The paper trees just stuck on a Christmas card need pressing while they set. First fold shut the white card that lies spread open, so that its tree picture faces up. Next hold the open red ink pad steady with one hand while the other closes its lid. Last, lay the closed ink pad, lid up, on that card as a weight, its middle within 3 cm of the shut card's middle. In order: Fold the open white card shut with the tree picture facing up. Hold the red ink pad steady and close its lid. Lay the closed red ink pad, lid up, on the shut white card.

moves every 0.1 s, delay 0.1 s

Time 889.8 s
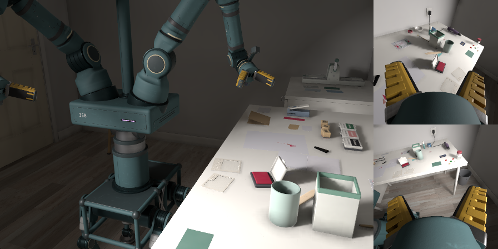C519 R380556459582541460457500410087e344477539 L564558528525539411404496472087e523464545

hold
R500503500 L500503500
R500509500e500509500 L500509500e500509500
R500518500e500518500 L500518500e499518500
R500524500e500524500 L500524500e501524500
R500527500e499525498 L500527500e505526499
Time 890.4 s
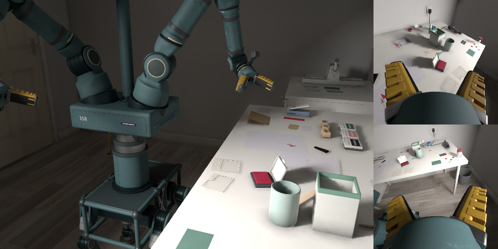C519 R380561459582541460457500410087e344481538 L564564528525539411404496472087e523468545

R500525500e499523498 L500525500e503524500
R500521500e500521500 L500521499e500520500
R499519500e500520501 L500519500e498519500
R500515500e501518503 L500515500e494517501
R500508500e502511503 L500508500e494510501
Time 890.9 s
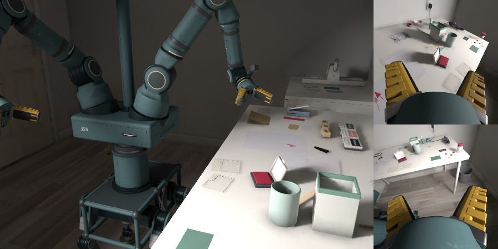C519 R380574459582541460456500410087e344493538 L564576528525539411404496472087e524480545

hold
hold
hold
hold
R523505496501498502460 L512500494507501496500
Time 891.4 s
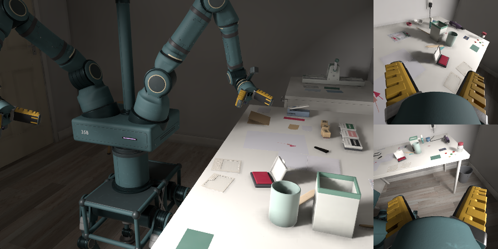C519 R380574459582541460457500410087e344495539 L564577528525539411404496472087e523483545

R545509492502495503460 L524500487513502492500
R557511490503494504460 L530500483516503491500
R555512492503494504500 L529500484516503491500
R555510495502494504500 L528499485516502490500
R555510496502495504460 L528501484516502490500
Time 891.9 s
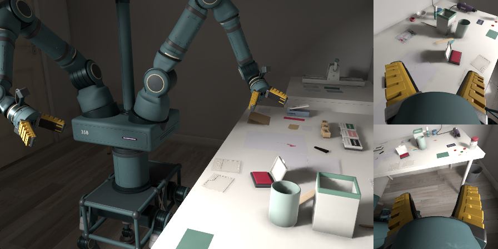C519 R404579455583547470465502406065e352497530 L576577521527555421404516478087e518480543

R555510498502495504460 L528502484516502491500
R555509501501495503460 L528503484516502491500
R556509503501495503460 L529505484516502490500
R556509505501496504462 L529508484516503490500
R555508508501496504500 L529510484516503490500
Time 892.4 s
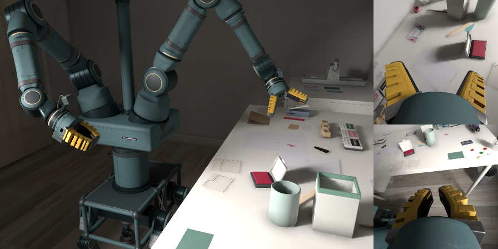C519 R434584455582553479474502404004e366499521 L591579512535570438408537490087e518481541

R554507510500496503500 L529511484516502490500
R553507512500496503500 L528513484516502491500
R554508515500496503500 L528515484516503491500
R553507517500496503500e533504494 L529516485516503490500
R551507519500497502500e533504496 L528516485516502490500
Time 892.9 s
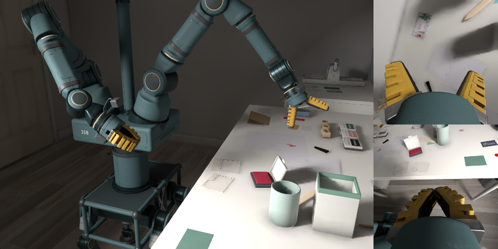C519 R463589462580558486481501402000e381502516 L607586504545579458416553508087e525486534

R551507521500497502500e531505496 L525516485514502491500
R551507523500497502500 L523514487513502492500
R548506525500497502500 L519511490511502494500
R547506528500497502500 L514508492508501495500
R547506531500497502500 L510506494505500496500
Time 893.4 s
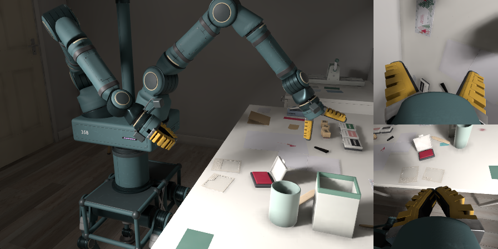C519 R489592474579561490487501401000e398505514 L619593497555580475424560525087e532496524

R546506532 L507504497503500498500
R544506534499498501500
R541506534500498501500e521514496
R536505532500498501500
R530504528
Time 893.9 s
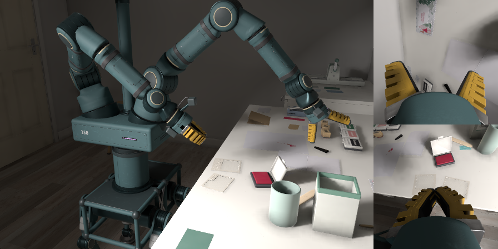C519 R513596492577563494491501400000e410511512 L621594496557579478426561528087e533499521

R525503523499499501500
R521503519500499501500
R517503515
R512501511
R507500507 L500500500
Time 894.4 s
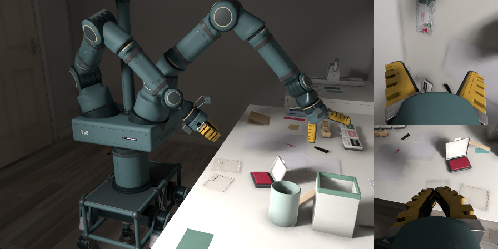C519 R525597503576564495493500400000e428508521 L621594496557579478426561528087e532499521

R502500502
hold
hold
hold
L504502499500500498487
L509505498499501497500
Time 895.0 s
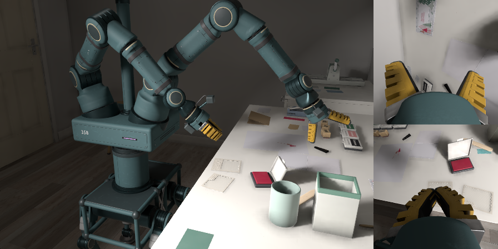C519 R526597504577564495493500400000e430507523 L621594496557579478426561528087e533499521

L511508499499501497500e518507521
L511506498499500497500e519508526
L511505497499500497500e519509528
L512503498498501497500e517510525
L512503497498501497500
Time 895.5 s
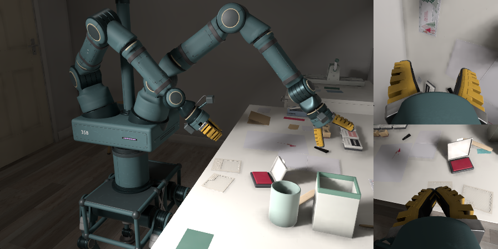C519 R526597504577564495493500400000e430507523 L626597495561576477429565527075e541502532

L515506496498501496500
L527513493497501492500
L536519493496501490500
L539521493496501490500
L533521492496502491500
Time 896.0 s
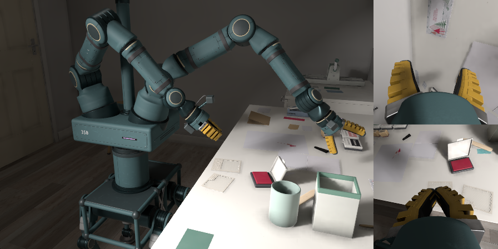C519 R526597504577564495493500400000e430507523 L638603492569567473437574525075e552515542

L521523494
L511523497499500498500
L504517497
L501511498
L500506500
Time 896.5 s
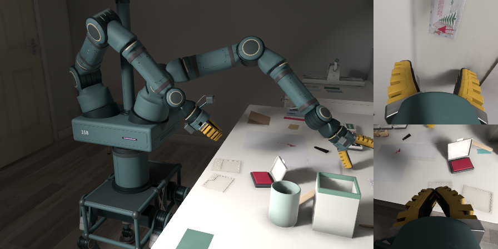C519 R526597504576564495493500400000e430507523 L649614490574561470444580523075e560533546

hold
hold
hold
R518508502500498499500 L494501502
R536516505500497497500 L488500505
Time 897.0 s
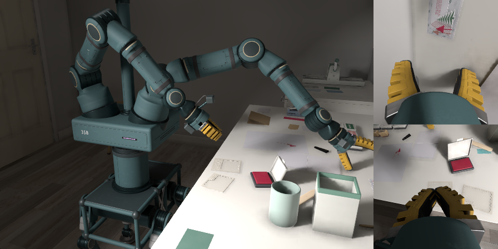C519 R526597504577564495493500400000e430507523 L649615490574560470444580523074e560533546

R543520506500497496500 L485500507
R544518507500497496500 L482500508
R543518506500497496500 L480500508
R542519506500497496500e516551488 L481500507
R539518505499498496500e505564480 L485500506
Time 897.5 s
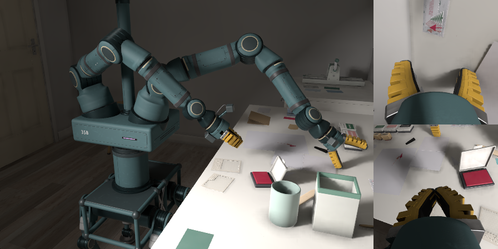C519 R546606507580560499499501400000e441526519 L640615493574560470444580523075e559529552

R534514502499499497500e499570480 L489500504
R531512499500499497500e504564491 L492500503
R532513500e513557505 L494500503e499497502
R533514501 L498502502501500502500e497493491
R529514500500500499500 L504504499504500508500e495489473
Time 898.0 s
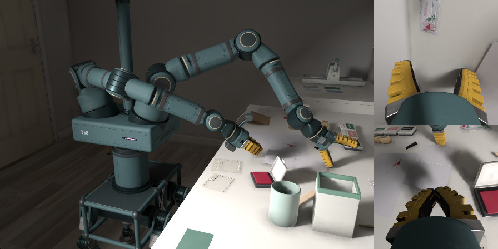C519 R565614509583556502502500400000e445558514 L635615496574560470444580523075e558526556

R525513500 L508506496506500513500e492488457
R516510500 L507506497505500512500e491491455
R508508500 L506504498503500508500
R502504499 L504505499503500506500
R500504500 L504504499503500506500
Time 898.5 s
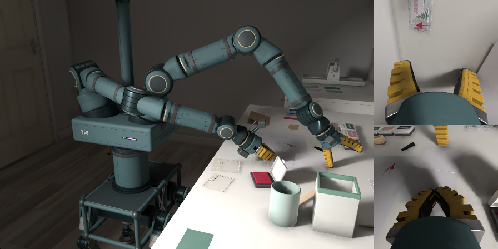C519 R575620509583555502502500400000e454572523 L637616495562574474432567528076e554521538

R500504500 L504504498502500506500
R500505500 L504503498502500505500
R501505501 L505504498504500508500
R500506500 L506506498506500513500e494525468
R500505499 L504506498506499512500e499523480
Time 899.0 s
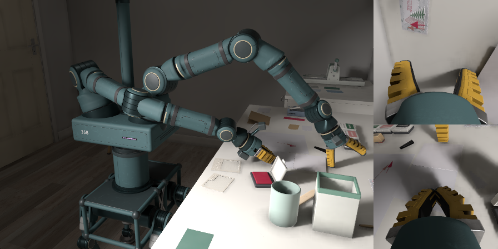C519 R575622509583555502502500400000e454574524 L639618494552582477424557532075e549525516

hold
R500504500
L501500500500500500500
hold
hold
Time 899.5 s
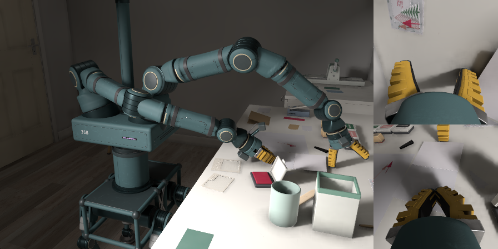C519 R575623509584555502502500400000e454574524 L640619494543589482418546534075e548531511

L496501502501500502500
L493501503502500503500
L495499502
L498496500500500501500
L499492500500500501500
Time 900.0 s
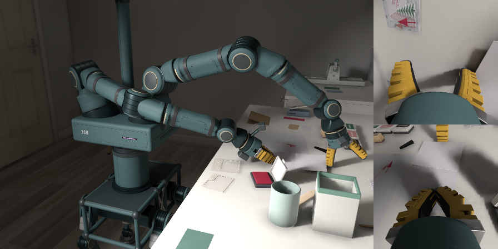C519 R575623509584555502502500400000e454574524 L638619494541590484417544534074e548530510

L498488501
L496485502
L494481503
L490479504
L487478505500500501500
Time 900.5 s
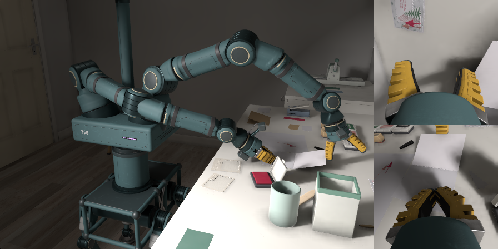C519 R575623509584555502502500400000e454574524 L636612495540590484417543534074e545524511

L483480506501500502500
R500504500 L479482508
R497499500 L474486510501500502500
R493494500 L472488512501500502500
R480486500 L469490513501500502500
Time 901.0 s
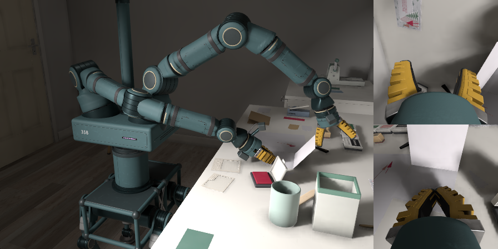C519 R575622509583555502502500400000e454574523 L626601499538591485416541535075e538510513

R468481499 L468492513501500502500
R465484498 L473497511501500502500
R472491500 L481501508
R477495502e498449503 L486503507
R477493502e507442515 L486502506500500501500
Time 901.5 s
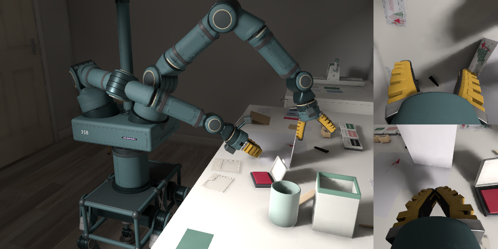C519 R561615509584555501502500400000e444554513 L612599505536592486415538535075e531499518

R471489500e504442518 L482505507500500502500
R462487499e493449512 L476510510501500502500
R464489498e488462506 L476512509
R479494499e491481502 L486506506
Re497496500
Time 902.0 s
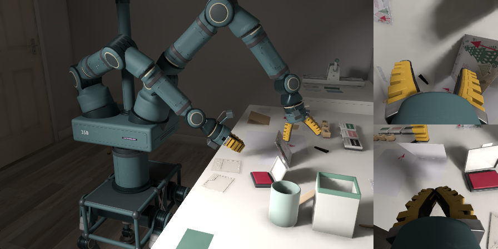C519 R545610508584555501501500400000e443527520 L602602509534593486414536535075e528495521

hold
hold
hold
hold
R501501501
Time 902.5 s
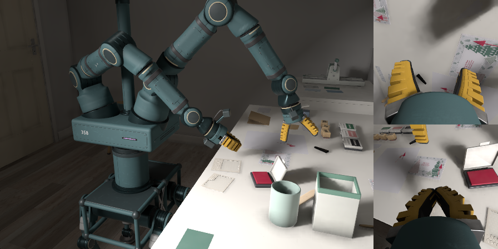C519 R544610508583555502502500400000e442526520 L601603510534593487414536535075e528494522

hold
hold
hold
R482499489499503498540 L482505509503500507460
R463499477499507496540 L464510518506500514460
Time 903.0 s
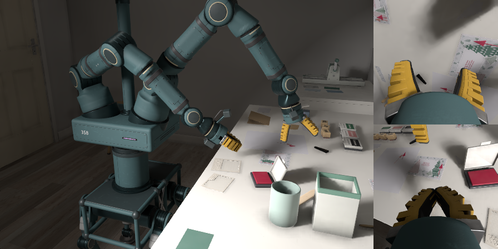C519 R544610509583555502502500400000e442526520 L601603510533593487414536535075e528494521

R453498471499508495540 L455511521507500517460
R453499471499508496540 L454511522507499518500
R455499472499508496540 L456512521507499518500
R455499472499508496540 L457512521507499517460
R454499471499508495540 L461515518506499515462
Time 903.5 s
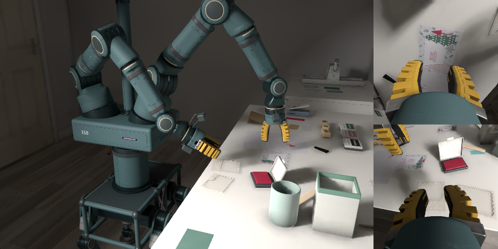C519 R522609495587549489488499401041e433517518 L580608520506600498407506537039e525493519

R455499472499508495528 L470520514504500511500
R456499472499508496500 L482527509503500507500
R455499472499508496500 L490531505
R455499472499508495500 L498524501
R454499472499508495500 L503514499
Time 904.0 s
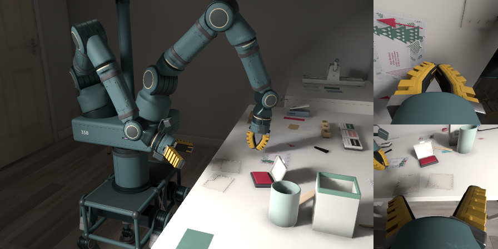C519 R497609480588541475473499404087e418515512 L566620526489599505408488536000e529499515

R454499472499508496500 L511506495
R454499471499508496500 L518502493
R455500472499508495500 L522501491
R456499473499508495500 L522501492
R472499483 L523501491
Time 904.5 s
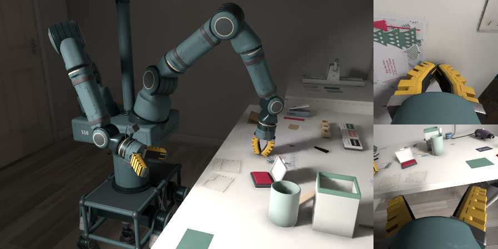C519 R471608464586532460458500409087e399516506 L573624524489599505408488536000e533506511

L521500492
R501500500 L515495494
R501501500500501500500 L507487497500500499500
L504474498497500494500
L505464498495500489500
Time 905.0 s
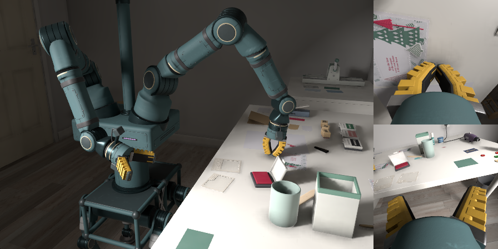C519 R466608461585531458455500410087e397517506 L580621521489599505408488536000e533507510

L508458498494500485500
L508460497494500485500
L505474498496500490500
L502490499
R500500500
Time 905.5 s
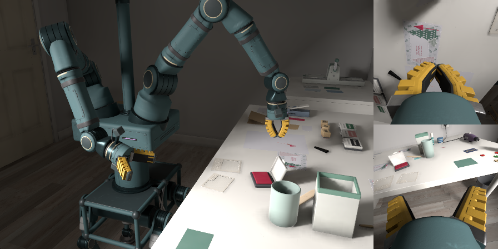C519 R466608461585531457455500411087e397517506 L584603520511599495408512536000e523490521

hold
hold
hold
R500500499
hold
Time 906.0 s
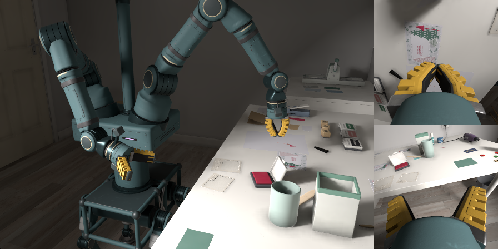C519 R466608461585531457455500411087e397517506 L584603519511599495408512536000e523490521

R499499499
hold
R500500500
hold
L497500496502504499540
L491500488504510497540
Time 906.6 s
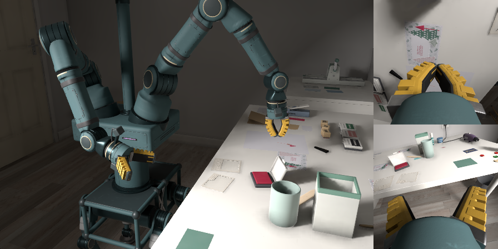C519 R466608461585531457455500411087e397517506 L584603519511599495408512536000e523490521

L486499481505515496540
L485499480505516496540
L485500480505517496540
L485500480505517495540
L485500479505517495540
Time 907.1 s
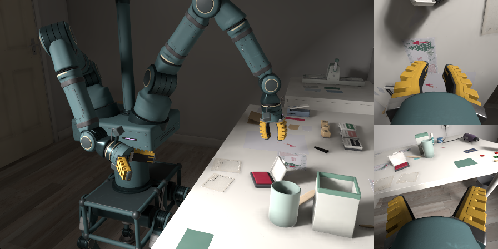C519 R466608461585531457455500411087e397517506 L577603511517599500421514559040e517488519

L485501479505517496529
L485502479505516496500
L484502478505517495500
L484502477505517495500
L485503477506517495500
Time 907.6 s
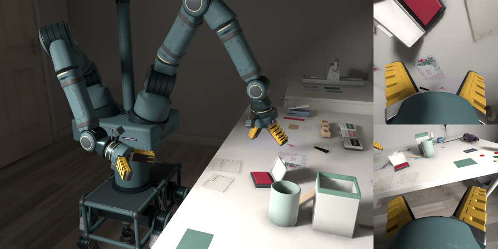C519 R466608461585531457455500411087e397517506 L569603500526597502444513582087e510487513

L485504477506517496500
L485505476505516496500
L484505476505516495500
L484505476505517495500
L485505477505516496500
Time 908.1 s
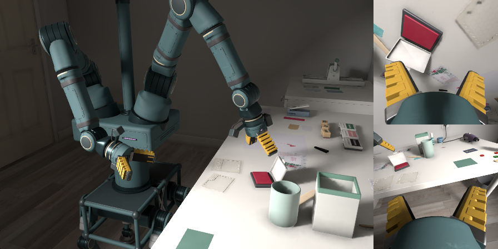C519 R466608461585531457455500411087e397517506 L561605487535594502472508596087e500489502

L487505479505514496500
L489504482504512497500
L491503486503510498500
L494502491502506498500
L496501494501504498500
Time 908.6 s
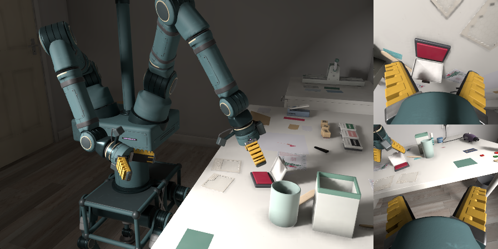C519 R466608461585531457455500411087e397517506 L554607477541591500497501600087e491493495

L498501496
L500501499500501500500
L500500500
hold
hold
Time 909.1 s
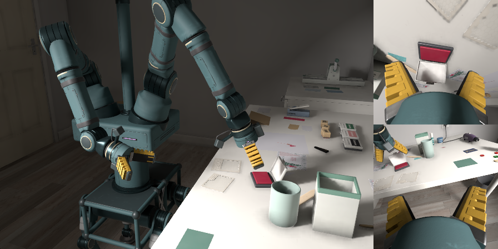C519 R466608461585531457455500411087e397517506 L553608475543591500501500600087e488494493

L510515498
L519529495
L519532496
L511525497
L504519499
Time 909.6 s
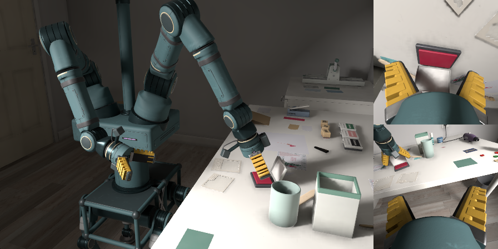C519 R466608461585531457455500411087e397517506 L559617473542591500501499600087e495501488

L502516499
L501511500
L500507501
hold
hold
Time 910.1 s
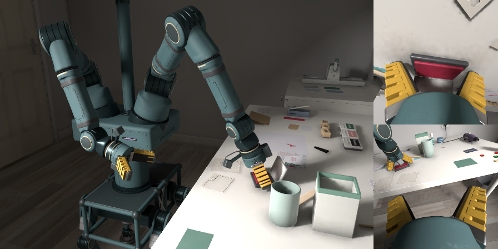C519 R466608461585531457455500411087e397517506 L560624473543591500501500600087e498507484

hold
L500500500500500500485
hold
hold
hold
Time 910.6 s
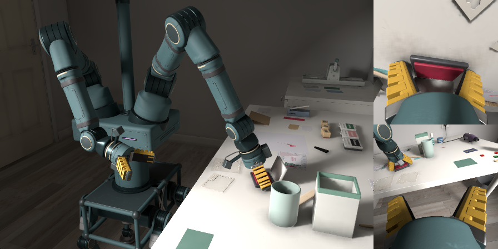C519 R466608461585531457455500411087e397517506 L560625473543591500501500600078e498507484

hold
hold
L500500500500501500493
hold
L500501500500500500504
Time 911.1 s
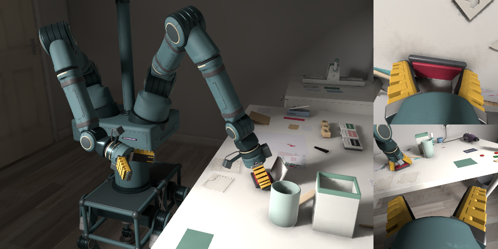C519 R466608461585531457455500411087e397517506 L560624473542591499502500600077e498507484

hold
hold
hold
hold
hold
L491502492500508500500
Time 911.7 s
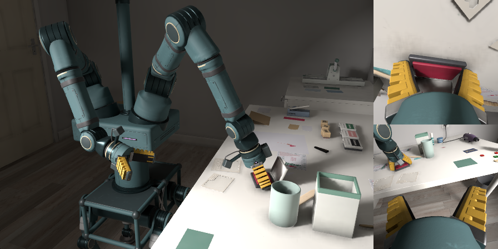C519 R466608461585531457455500411087e397517506 L560624473542591499502500600077e499507484

L482501483500516500500
L476501478500520500500
L476502477500520500500
L476502476500518500500
L477502474500516500500
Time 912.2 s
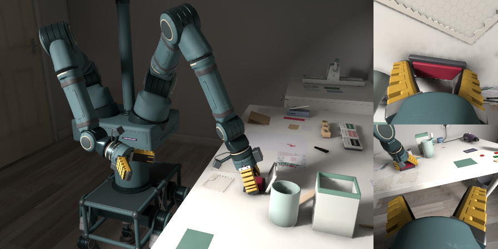C519 R466608461585531457455500411087e397517506 L551624465541591488529500596077e495505484

L478502470500513500500
L479502467500510500500
L478502465500507500500
L477502463500505500500
L474502464500504500500
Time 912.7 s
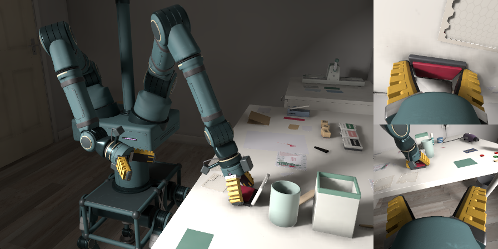C519 R466608461585531457455500411087e397517506 L539624448538591481547499588077e488506482

L472502469
L469502476
L465502483
L463502495499499500500
L462502504500498500500
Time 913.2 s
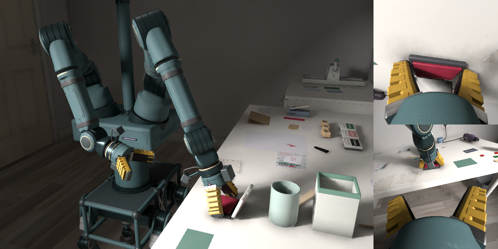C519 R466608461585531457455500411087e397517506 L524624436537591480549500587077e475509478

L463502509500497500500
L469502509500497500500
L478502507
L487502505500499500500
L493502502
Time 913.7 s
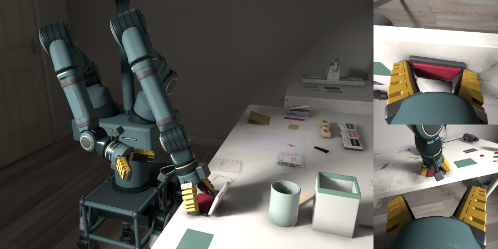C519 R466608461585531457455500411087e397517506 L509624440538591481545500589077e460508480

hold
hold
hold
L499502500500500500511
hold
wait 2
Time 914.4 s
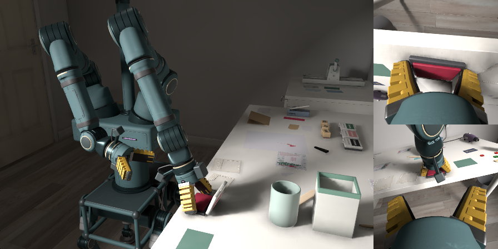C519 R466608461585531457455500411087e397517506 L508624440538591481545500590077e458508481

hold
hold
L500489500498496500500
L500470499494490501500
L500457499491485503500
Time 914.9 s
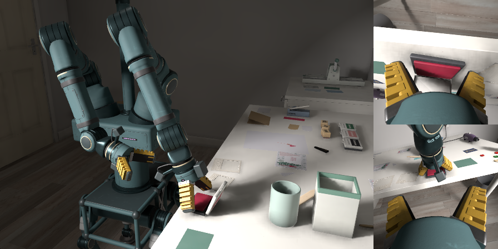C519 R466608461585531457455500411087e397517506 L508622440538590481541502591087e457507481

L502456500490483503500e499470525
L505464498491484503500e499478520
L507472496491484502500e497486514
L509480495490483502500
L512487493490483502500
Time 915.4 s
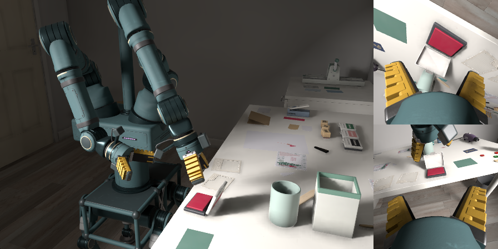C519 R466608461585531457455500411087e397517506 L510602439540588476512520597087e456495492

L514492493490483503500
L515494493490484503500
R507503496499500498500 L515494493490484502500
R519509490497500495500 L514494493491484502500
R529514486496500492500 L514494492490483502500
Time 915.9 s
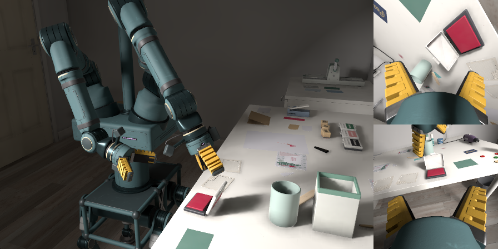C519 R468609460586529457455500411087e397518505 L517598436544586473481538591087e457495492

R532514485496500491500 L515494492490483503500
R531514485496500491500 L516494492490483503500
R530514484496500492500 L518496491490484503500
R527513486496500493500e519533495 L520498490491484502500
R525511488496500493500 L521499490490483502500
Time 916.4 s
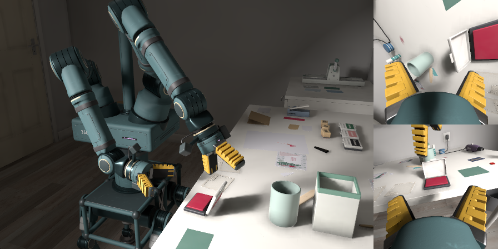C519 R484616451589513456456500410087e405536500 L526595431548583472454551573087e457497489

R521509490497500494500 L523500489490483502500
R515507491498501495500 L524501488490484503500
R511506494498500497500 L526502487490484503500
R507504497499500498500 L526503487490484502500
R504501498 L520503490493487502500
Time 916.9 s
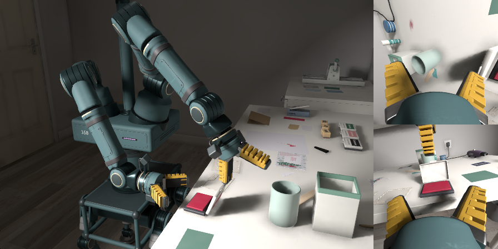C519 R493620447590503456456500410087e412549499 L538596425552581473433559545087e461505482

L510501495496494501500
hold
hold
hold
hold
R510502495499499500500 L501508500500499500500
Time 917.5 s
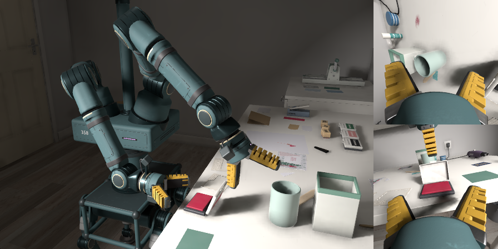C519 R494620447590502456456500410087e412550499 L542596423554580473429560536087e463508480

R519505491 L502515500
R520507491500499500500 L503519500
R514506493 L503518501500499500500
R508504496 L502517501
R504503498 L503517500500499500500
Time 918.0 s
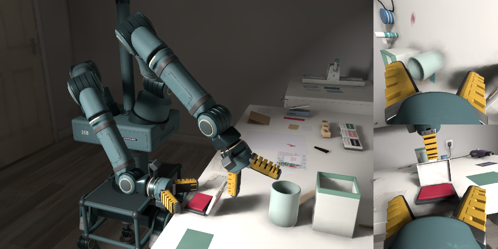C519 R501622443590502457457500410087e417556499 L543603423554580474428560535087e464512477

R502502500 L502512500
hold
hold
hold
R501501500500500500490 L498501501
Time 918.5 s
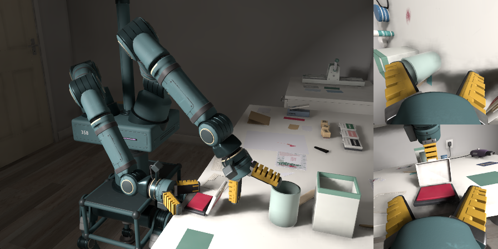C519 R502623443590502457457500410087e418557500 L544608423554580474428560534087e465515475

R502501500 L496502502
L495502502
R501501500500499500500 L496502502
hold
hold
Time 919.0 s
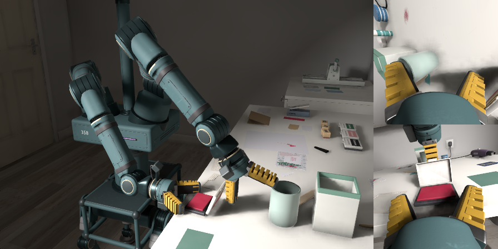C519 R502623443591502458458500409079e418557500 L542609424554580474428560534087e464515475

L500501500
R501501500
hold
hold
R501501500 L490495505501500501500
L479491510502500503500
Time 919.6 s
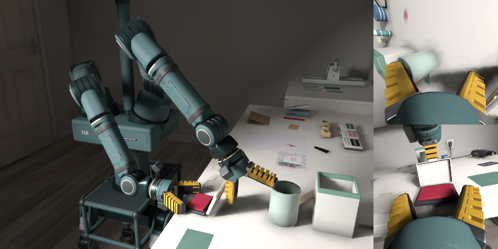C519 R502623443591501458458500409078e418557500 L542609424554580474428560534087e463514476

R501501500 L476491511503500508500
L479496510506500512500
L480503509508500515500
R501501499 L477508510508500516500
L478514510507500515500
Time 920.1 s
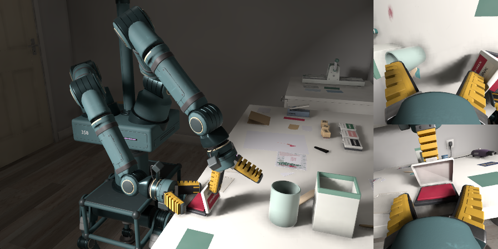C519 R503623443591501458458500409078e418557500 L531606429540589481419545539087e463507480

L479518510506500513500
L482519509504500508500
L486517507
L491514505
L494512503
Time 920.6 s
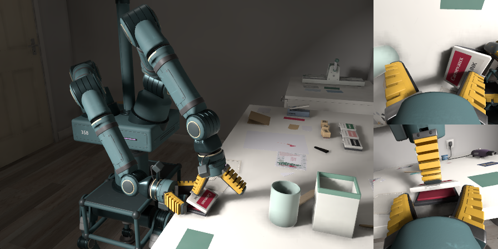C519 R503623442591501458458500409078e418558500 L521615434524596489413526542087e467507480

R501501500 L496510501
L497508501
L498506500
L499505500500499500500
L499504500
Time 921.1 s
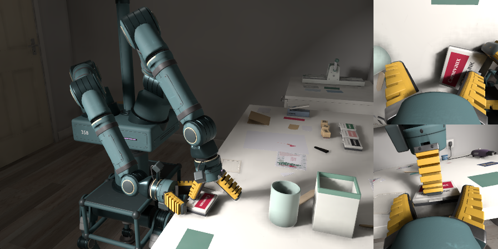C519 R503623442591502458458500409078e418558500 L519618435523597489413526542086e467508479

hold
R501501500500500500509 L499502500
L499496500498500501500
R500500500 L498490500497501503500
R494498503 L496489502495501507500
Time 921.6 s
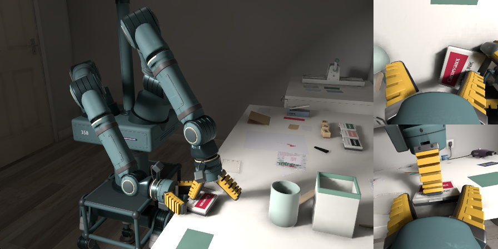C519 R503623442591501458458500409078e418558500 L518618435521597489412524541087e468507480

R486494506e493484499 L490494504493501511500
R475488509501500502500 L487499506492501513500
R468485511503500505500 L486501507491502515500
R459483512504500507500 L485502508491502516500
R457481514504500508500 L486502507491502515500
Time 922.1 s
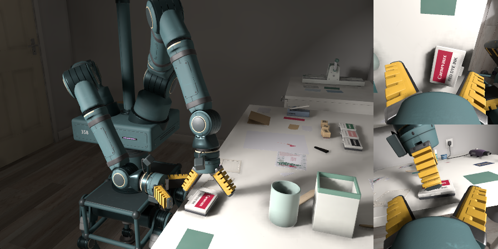C519 R493619446590506457457500410087e412547499 L513616438502597476410512541087e487498488

R455481514504500509500e475454507 L489506505493502511500
R454480514504499509500e476454511 L493509503495501508500
R454480514504499509500 L496513502
R457481513504500508500 L499515500e519512499
R472488509502500505500 L499512500e514510498
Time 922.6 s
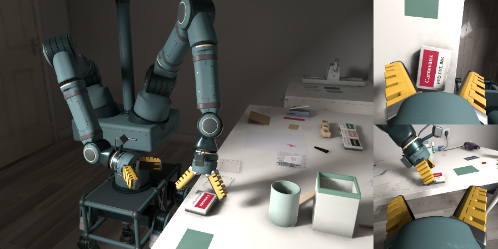C519 R470609454588522458457500410087e399524503 L508620440485593466409500542087e507499495

L501508500e508506499
Le503503499
hold
L499500500
hold
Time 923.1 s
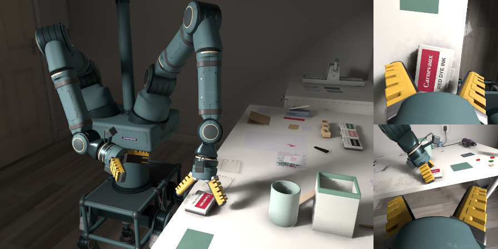C519 R463606456587527459457500410087e394518505 L508623440484593466409500543087e511502494

R500500500 L500500500500500500476
L500500500
hold
hold
hold
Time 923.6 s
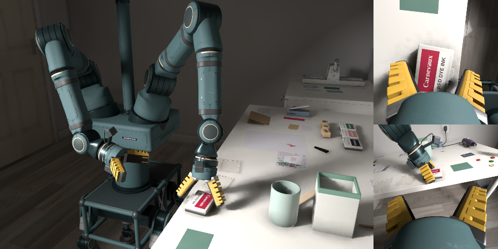C519 R463606456587527459457500410087e394518505 L508623440484593466409500542071e511502494

hold
L500500500500500500494
hold
hold
hold
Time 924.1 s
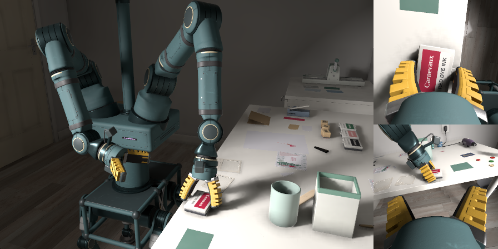C519 R463606456587527459457500410087e394518505 L508623440484593466409500542066e511502494

L501491501
L501482502
L502477502
L502481501
L502488500
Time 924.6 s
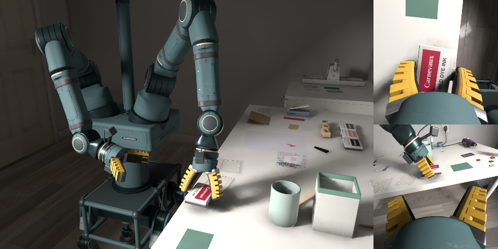C519 R463606456587527459457500410087e394518505 L509616441484593466409500542066e508498496

hold
hold
L500500500
L502500502
L517499514
L533499527500499500500
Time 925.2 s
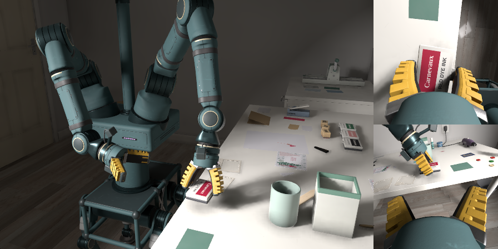C519 R463606456587527459457500410087e394518505 L510614441484593466410500543066e506496498

L541500534
L542500535500499501500
L542500535500499500500
L543500534500498500500
L541500534
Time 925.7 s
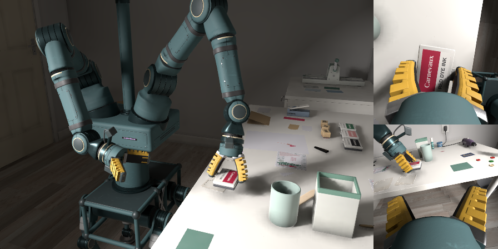C519 R463606456587527459457500410087e394518505 L531614459485593466409500541065e517494508

L541500534500499500500
L540500533500498500500
L541500533
L541500534
L541500533500499499500
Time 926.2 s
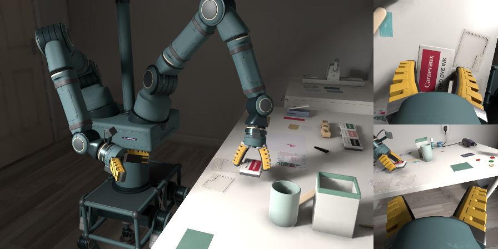C519 R463606456587527459457500410087e394518505 L553614477485593465408500538065e524495515

L542500535500498500500
L541500534500498500500
L542500534
L541499533500499500500
L541499533500498500500
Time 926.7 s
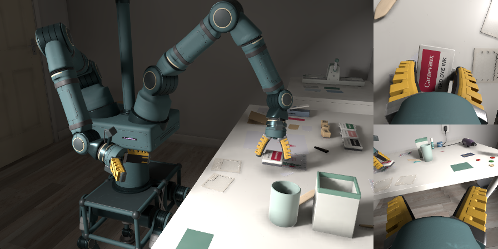C519 R463606456587527459457500410087e394518505 L575614495486593465407500536065e532499518

L541500534
L537502531500498500500
L532505527
L521510517
L510515508
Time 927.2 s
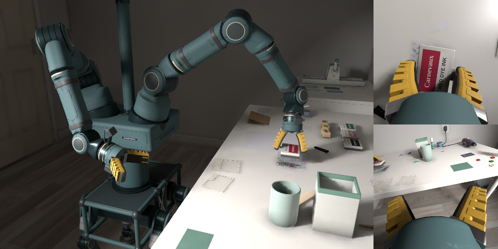C519 R463606456587527459457500410087e394518505 L594615511487593465406499533065e542508522

L503516502
L501514500
L500510500
L500506500
hold
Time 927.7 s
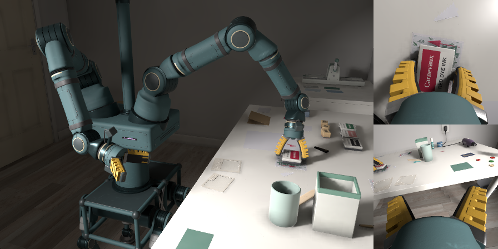C519 R463606456587527459457500410087e394518505 L596622512487593464406500533065e546514522

L500501500
hold
hold
L499500500500500500517
hold
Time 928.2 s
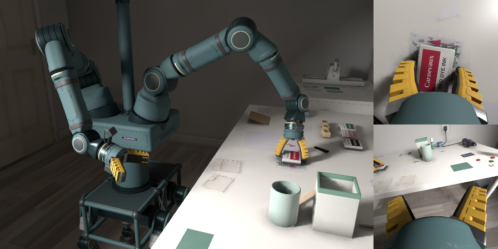C519 R463606456587527459457500410087e394518505 L596623512487593464406500533065e546515522

hold
hold
hold
hold
hold
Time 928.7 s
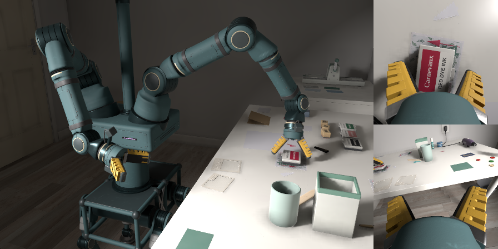C519 R463606456587527459457500410087e394518505 L595623512487593464406500533083e546514522

hold
L501498500
L500488500
L499476499
L497469499
L494467499
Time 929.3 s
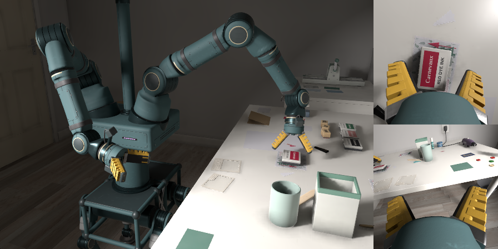C519 R463606456587527459457500410087e394518505 L595616512487593464406500533083e544511522

L489465497
L485462496
L483460496
L484463496
L489477497
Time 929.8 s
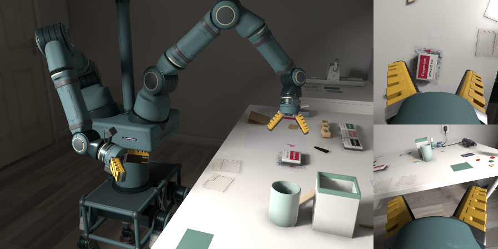C519 R463606456587527459457500410087e394518505 L589596510488593464406500533083e533496526

hold
L500500500
hold
hold
hold
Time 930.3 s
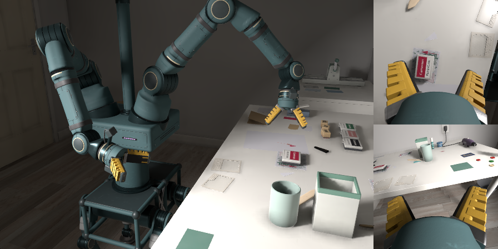C519 R463606456587527459457500410087e394518505 L587593510487593464406500533083e529492527

hold
hold
hold
hold
hold
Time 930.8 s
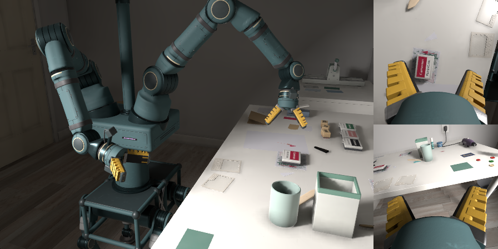C519 R463606456587527459457500410087e394518505 L587593510487593464406500533083e529492527

hold
hold
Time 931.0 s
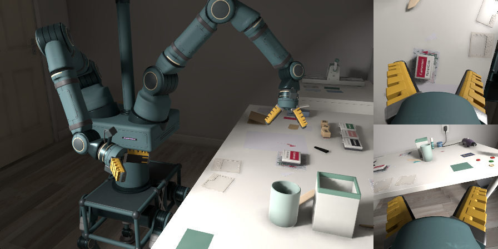C519 R463606456587527459457500410087e394518505 L587593510487593464406500533083e529492527

hold
hold
hold
hold
hold
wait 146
done
